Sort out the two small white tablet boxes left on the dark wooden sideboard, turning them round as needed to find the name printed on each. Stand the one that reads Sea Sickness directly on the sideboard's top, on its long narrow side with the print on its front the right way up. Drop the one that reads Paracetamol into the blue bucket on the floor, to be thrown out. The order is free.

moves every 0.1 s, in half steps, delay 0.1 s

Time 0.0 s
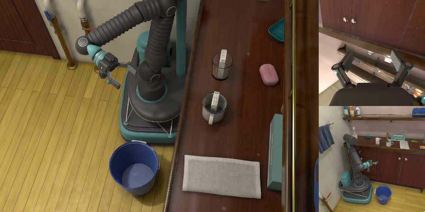C559 R451793454577522440556524579096e489775538

hold
R500494500
R500482500e500482500
R500466500e500464500
R500454500e500454500
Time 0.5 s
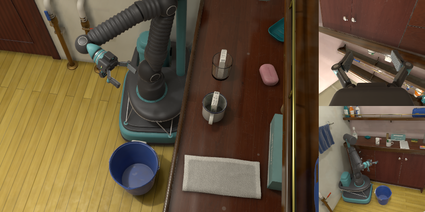C559 R451790454577522440556524579096e489774538

R500446500e500456500
R500450500e500458500
R500456500e500458500
R500460500e500458500
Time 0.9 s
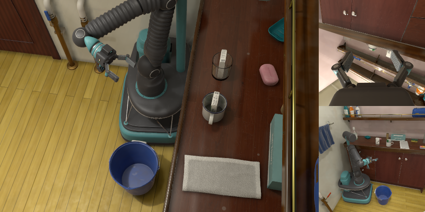C559 R451779454577522440556524580096e490764538

R500460500e500458500
R500462500e500458500
R500468500e498458499
R500482500e498470499
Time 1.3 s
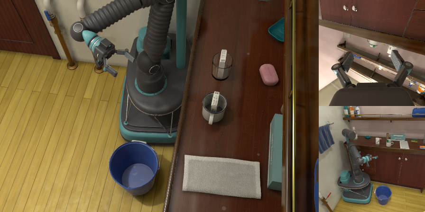C559 R451771454577522440556524579096e490756538

hold
hold
hold
hold
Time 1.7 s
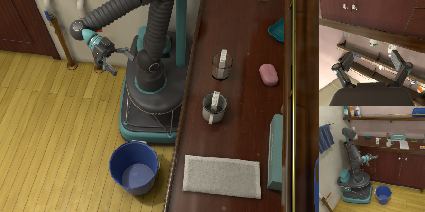C559 R451770454577522440556524580096e489752538

hold
R505496488499498504460
R512492473500496510460
R522486448497492519460
R533480429497490526460
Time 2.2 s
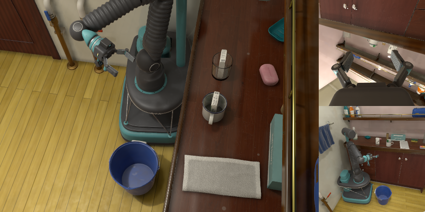C559 R452769451577524441554526580095e488752539

R542476421497488532469
R550474422497490534500
R556472427497492534500
R561470436497494534500
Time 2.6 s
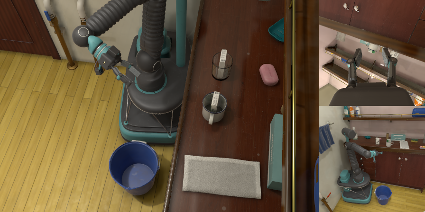C559 R461765435575540447539537584053e479750540

R566468446496498536500
R572468454496500536500
R580466463497502534500
R585466469497504534500
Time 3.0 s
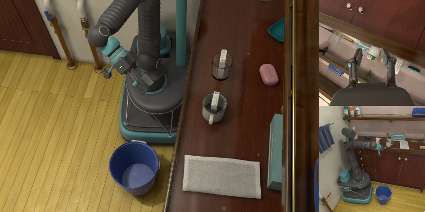C559 R475758423563558449526547584053e472749540

R589466480496506536500
R591466487496508536500
R593466491497508534500
R596466491497508534500
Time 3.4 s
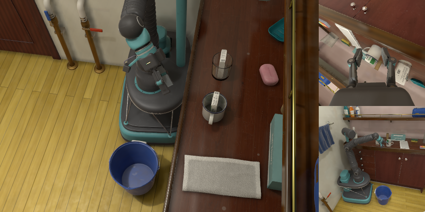C559 R493752418545571446515553583053e466749538

R597464492497508534500
R597464492497508534500
R597466490497508534500
R597466490497508534500
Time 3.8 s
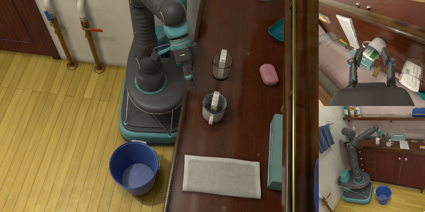C559 R514744416522579443506557582053e466748524

R582472492499506530500
R559480495499504523500
R529488496498486524500
R511496496499464530500
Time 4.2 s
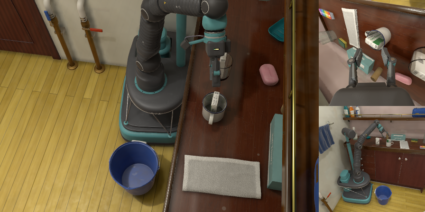C559 R531738415502581442497558581053e481751507

R500500500500444541500
R500500500499428551500
R500500500500420557500
R497500500501420558500
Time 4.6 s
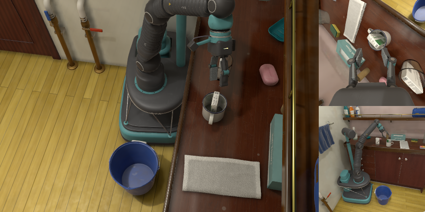C559 R532738415500581441452552571053e483751505

R500500500500420560500
R500500500498420558500
R500500500499428551500
R498500499502444541500
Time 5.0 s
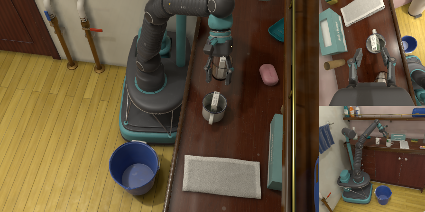C559 R532738415500581441406520528053e483751505

R500500500502466525500
R500500500500486510500
hold
hold
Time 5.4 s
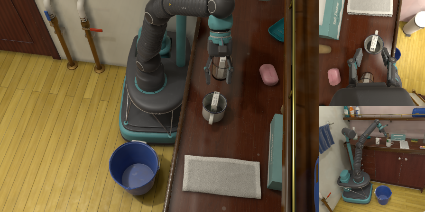C559 R532738415500581441400500500053e483751505

hold
R497510495
R493524489500498500500
R488538483
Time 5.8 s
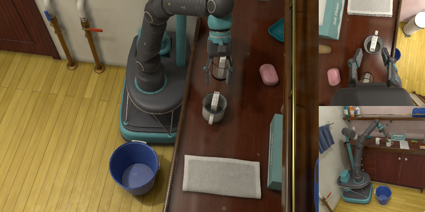C559 R532739414500581441400500500053e481751506

R489546478500498500500
R494546476
R498542480
R499530486
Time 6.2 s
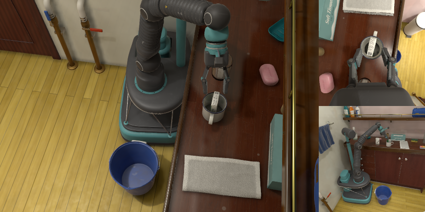C559 R530747410500581441400500499053e478750509

R499518492
R499508494
hold
R500500500
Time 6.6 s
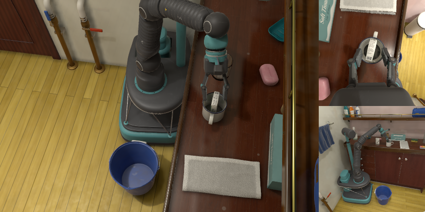C559 R530752408501581441400500499053e477750509

R502500501500500500466
hold
hold
hold
hold
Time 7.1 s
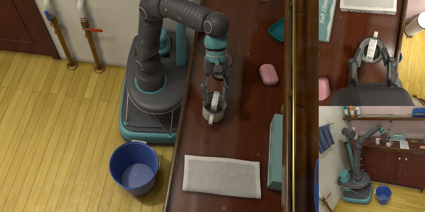C559 R530752408501581441400500499047e477750509

hold
hold
hold
R498498499
R498490499500494500500
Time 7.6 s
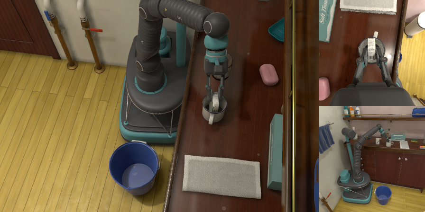C559 R530752408501581441400500499021e477750509

R498482499500486500500
R497466500500476500500
R497454500500468500500
R497446500500464500500
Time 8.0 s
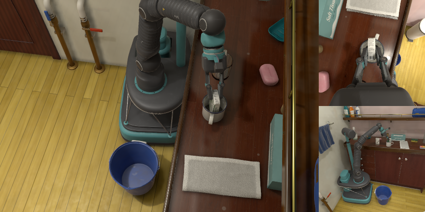C559 R530747407508581442401500486020e477750509

R497446497500462500500
R496448499500462500500
R497450497500464500500
R497460500498472499500
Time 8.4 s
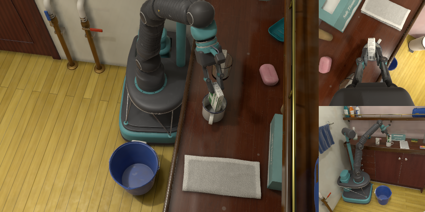C559 R529736407523581446408500460020e479751503

R498476499500480500500
R499486502500490500500
hold
hold
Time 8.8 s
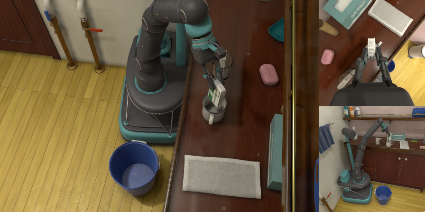C559 R529731407530581449414500449020e481753496

hold
R513500516498496496500
R526502535494492492500
R543502564487488487500
R557504581484482482500
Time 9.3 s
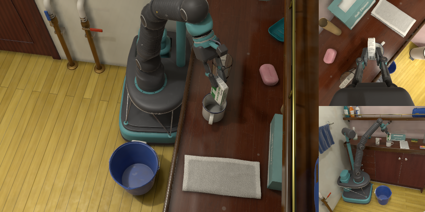C559 R532731411533579449415501447020e478751502

R564508595483480480500
R563516596484478482500
R560522597483478483500
R556526596483478483500
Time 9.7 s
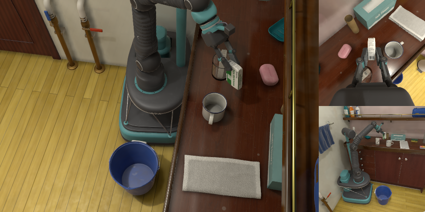C559 R545733429550568445424504436020e467748523

R554534597484478484500
R550540596483476486500
R548544592485476487500
R542546587486480488500
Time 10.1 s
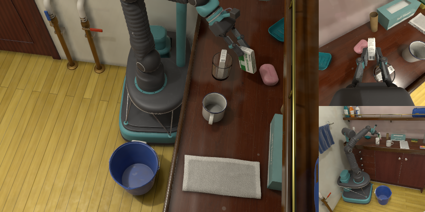C559 R556740448565555447435503424020e452750536

R533550567491484492500
R519548547495488496500
R496540533503494505500
R474532528512498517500
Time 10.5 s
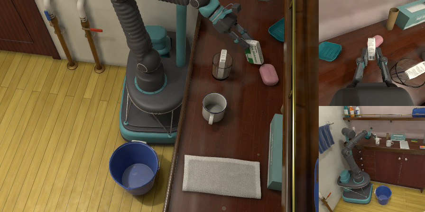C559 R563750462573547451444500417020e442752539

R461530528518498528500
R459534528522498534500
R461546525523500535500
R468552520523500535500
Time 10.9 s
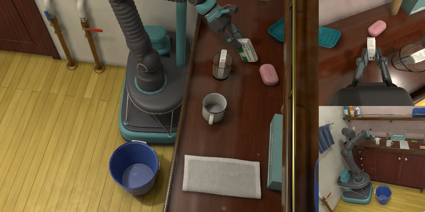C559 R556756468565563457445500416021e440753540

R479552513521500531500
R487548510515500526500
R493534505512500517500
R496520502507500511500
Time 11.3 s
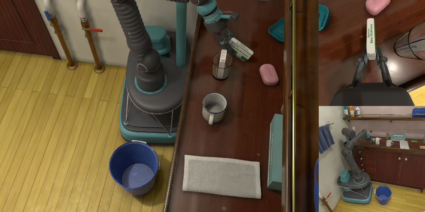C559 R550766472551579466445500416021e443752538

R497508500503500505500
hold
R500500500502500501500
hold
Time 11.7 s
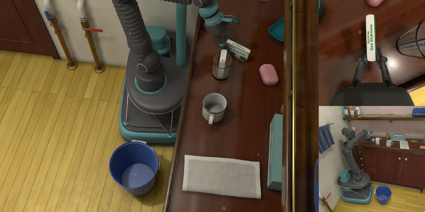C559 R550769472547583469445500416020e444751537

hold
R500504500
R500508500500500500522
R500508500
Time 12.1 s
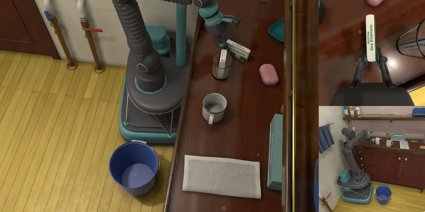C559 R550769472547583469445500416020e444751537

hold
hold
hold
hold
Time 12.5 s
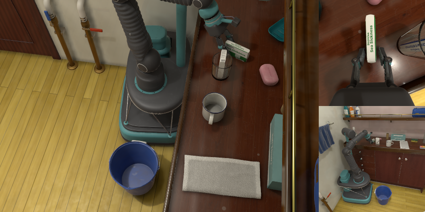C559 R550770472547583469445500416043e444751537

R500498500
R495488503
R489474507
R481454510
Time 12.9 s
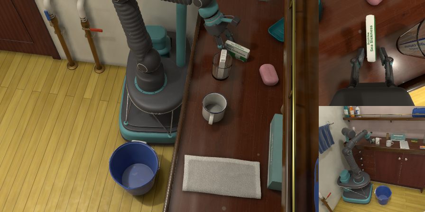C559 R549768473547583470445500416042e444751537

R474438510500498500540
R466430497499492502540
R463430479497484503540
R461430460497476503540
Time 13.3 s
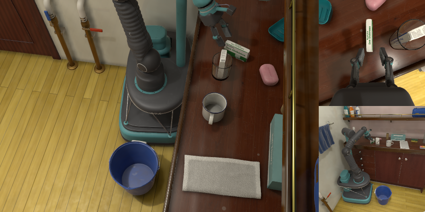C559 R543755473547583471449499414042e444751538

R459430443499472504540
R467436431501470506537
R475444424501468506500
R485454425503470505500
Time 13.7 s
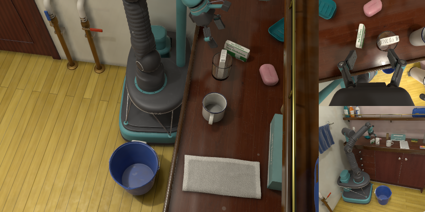C559 R535741461550585481467498405082e456749535

R494464432505474504500
R500478450505482504500
R500488469503490503500
hold
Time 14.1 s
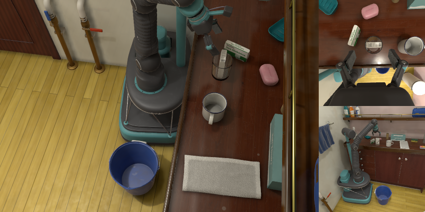C559 R534734449550586492484500401086e469748518

R499500494
R500500500
hold
hold
R504510498
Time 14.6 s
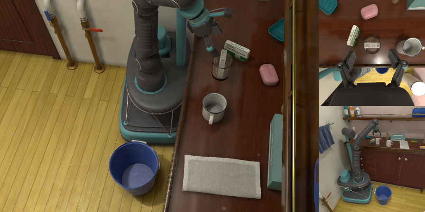C559 R534734448550587492484500401086e471749515

R510524498
R517538498500502500500
R520548498
R521550497
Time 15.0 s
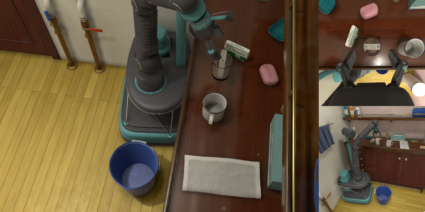C559 R536738448550587492484500401086e470748518

R517544498
R513530497
R507518498
R503508500
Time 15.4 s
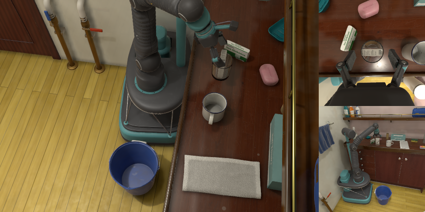C559 R540747447549587492484500401086e468748521

R500502500
hold
R500500500500500500469
hold
hold
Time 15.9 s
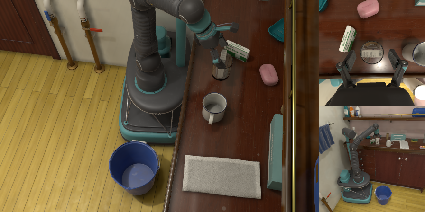C559 R540749447549587492483500401086e467748522

hold
hold
hold
hold
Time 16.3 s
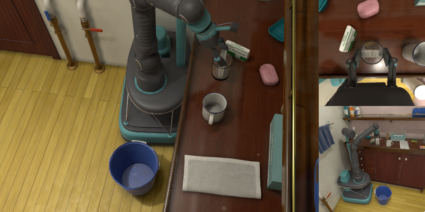C559 R540749447549587492483500401057e467748522

R498494499
R498488499500502500497
R500484500
R500484503
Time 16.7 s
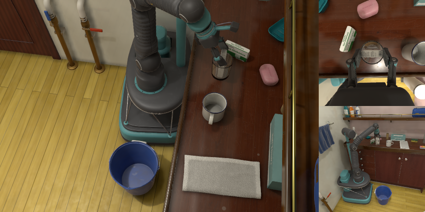C559 R540747447549587492483500402057e468748521

R499490502
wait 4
R500498500
hold
hold
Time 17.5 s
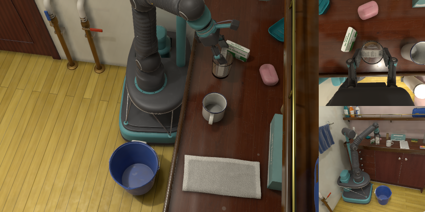C559 R540746447549587491483500402057e468748520

R497508500498500499500
R494516501498500496500
R492514501499500492500
R490506502497500487500
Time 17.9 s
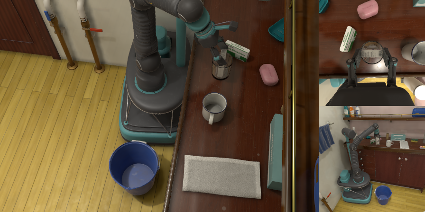C559 R539748447551585491483500402057e467748522

R490502502497500487500
R490500502499500492500
R498500499502500501500
R508498499501500511500
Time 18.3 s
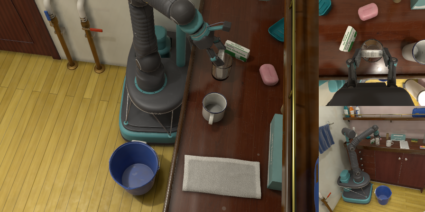C559 R538748447557582490483500402057e465748527

R517498498502500520500
R521500497504500524500
R518502497505500522500
R513502497503500515500
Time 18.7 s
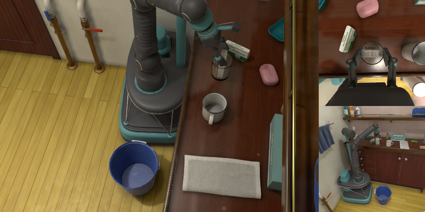C559 R541748447545589492483500402057e468748520

R503500500500500503500
R492498501498500490500
R482498503497500479500
R479498503498500475500
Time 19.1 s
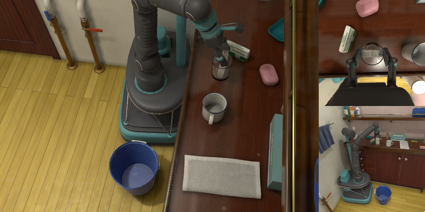C559 R540748447547588491483500402057e468748521

R482498503497500479500
R489498501497500487500
R497498500500500497500
R507500498501500508500
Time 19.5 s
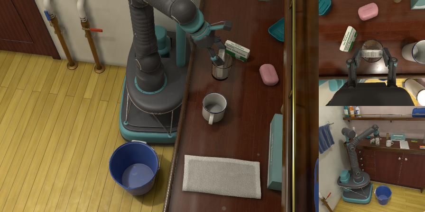C559 R538748447556582490483500402057e465748526

R514498499502500517500
R518500497503500521500
R515500497503500518500
R508500499502500510500
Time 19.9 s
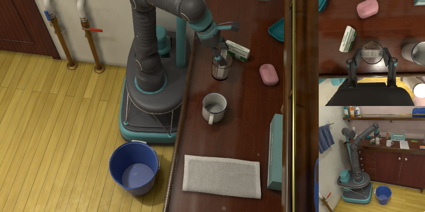C559 R541748447546588492483500402057e468748521

R499496502501500498500
R492490501499500492500
R492488501498500490500
R493490502498500493500
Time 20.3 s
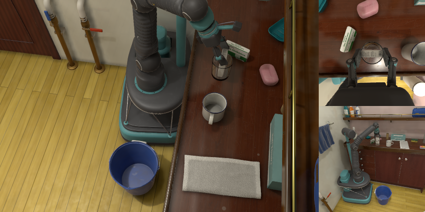C559 R540746447547588492483500402057e469748519

hold
hold
hold
R500484500501504498500
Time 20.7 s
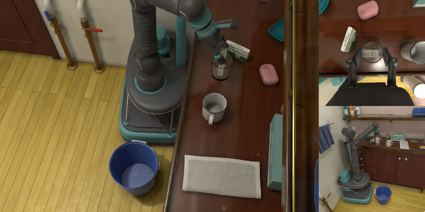C559 R540746447549587491483500402057e468748520

R498464499500510497500
R497440500498518496500
R495422503498524496500
R489416501498528496500
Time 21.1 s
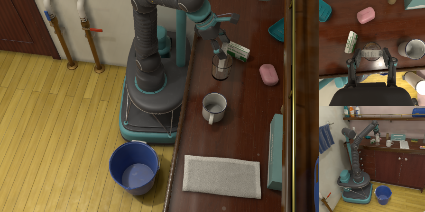C559 R539736447550586486473500404057e470748518

R478426498500526497500
R451458496502518504500
R422494490505510509500
R404518488505504512500
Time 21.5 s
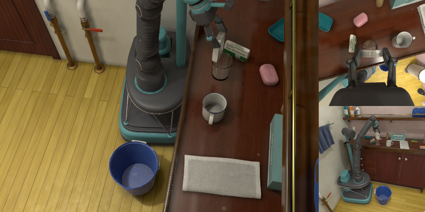C559 R532724447546586479459500409057e474749511

R397530487506502515500
R398540488506502515500
R404546488506502515500
R409554487506500515500
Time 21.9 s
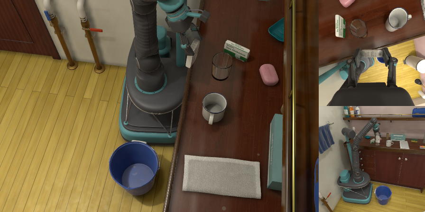C559 R511731444538591482457500410057e469748517

R416560485504500514500
R425566484504502511500
R431570487504502511500
R437580484502500510500
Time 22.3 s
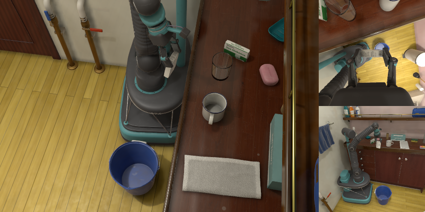C559 R493746441530594485456500410057e466748527

R445586485502500507500
R452590486502500507500
R457596485
R463602485
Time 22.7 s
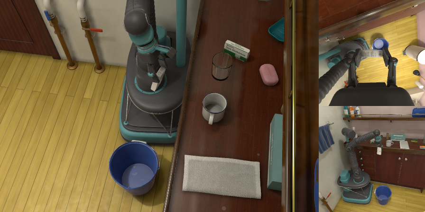C559 R482765438526596487457499410057e466749534

R469606484500502503500
R472606484
R470606483500500503500
R469608484
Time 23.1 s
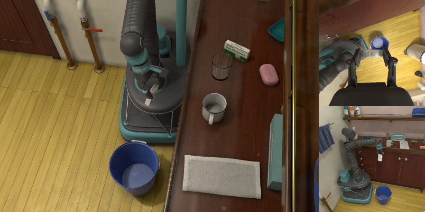C559 R476785435525596487456499410057e466749536

R470608486
R470606486
R472606484500502503500
R472608484
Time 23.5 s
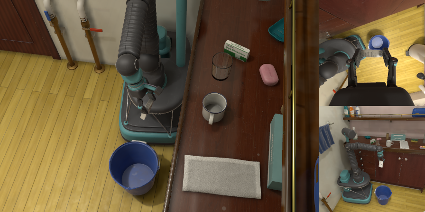C559 R470808431525596487457499410057e467749535

R472608484499500504500
R472608484501500506500
R472608484503502505500
R472608484503502505500
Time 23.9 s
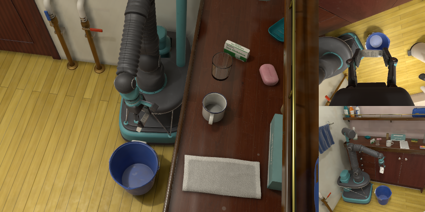C559 R464831428522597488456499410057e467748528

R470608486502502507500
R472608487502500510500
R473608485505500509500
R474608484505502509500
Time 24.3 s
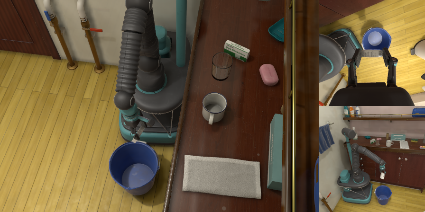C559 R457857425517598491456500410057e463749510

R473608485505502512500
R473608485505502512500
R474608484505502512500
R476608485505504512500
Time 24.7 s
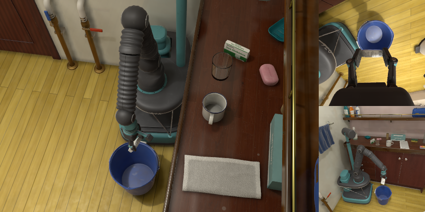C559 R452877422510599495455500411057e461752496

R479610488505502512500
R484610492504502511500
R488610493504502508500
R491606495
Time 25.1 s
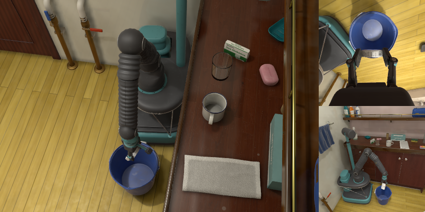C559 R448901420502600499453500412057e457761475

R494600498500500503500
R498574499
R500546500
R500520500
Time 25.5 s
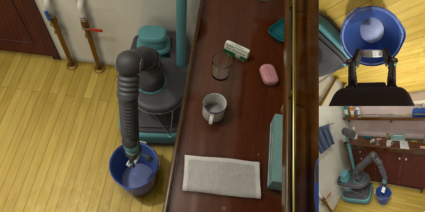C559 R447919419500600500453500412057e454772458

hold
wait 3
R500500500500500500536
hold
hold
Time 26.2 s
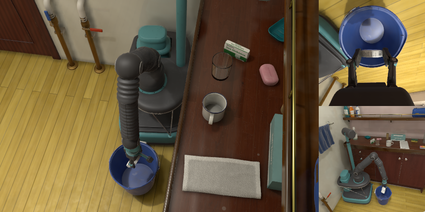C559 R447921419500600500453500412057e454774456

hold
hold
hold
hold
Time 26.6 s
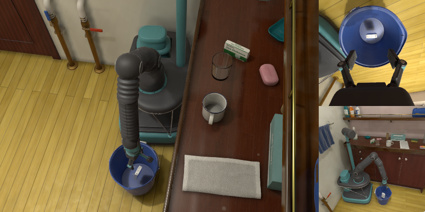C559 R447921419500600500453500412091e454774456

hold
R500496500
R500478500
R500456500
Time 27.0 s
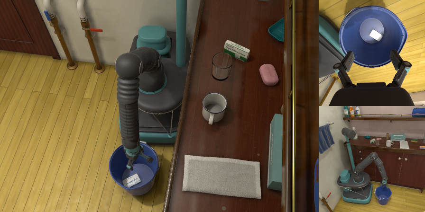C559 R447921419500600500453500412093e454774457

R500426500
R500406500
R500414500
R500440500
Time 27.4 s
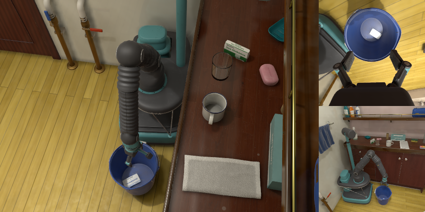C559 R447904419500600499453499412093e457763471

R500470500
hold
R500500500
hold
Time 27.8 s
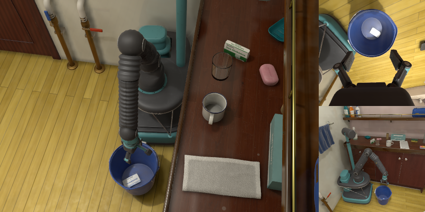C559 R447898419500600500453500412093e457761474

hold
hold
hold
hold
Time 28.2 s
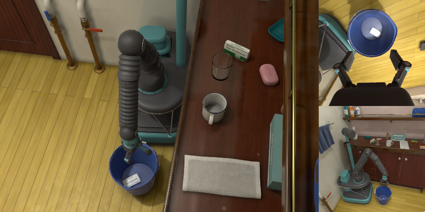C559 R447898419500600500453500412093e457761474

hold
hold
hold
hold
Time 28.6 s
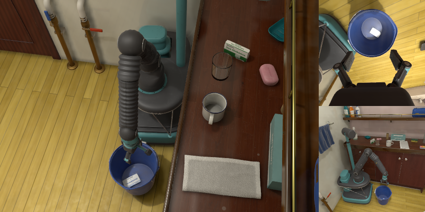C559 R447898419500600500453500412093e457761474

done
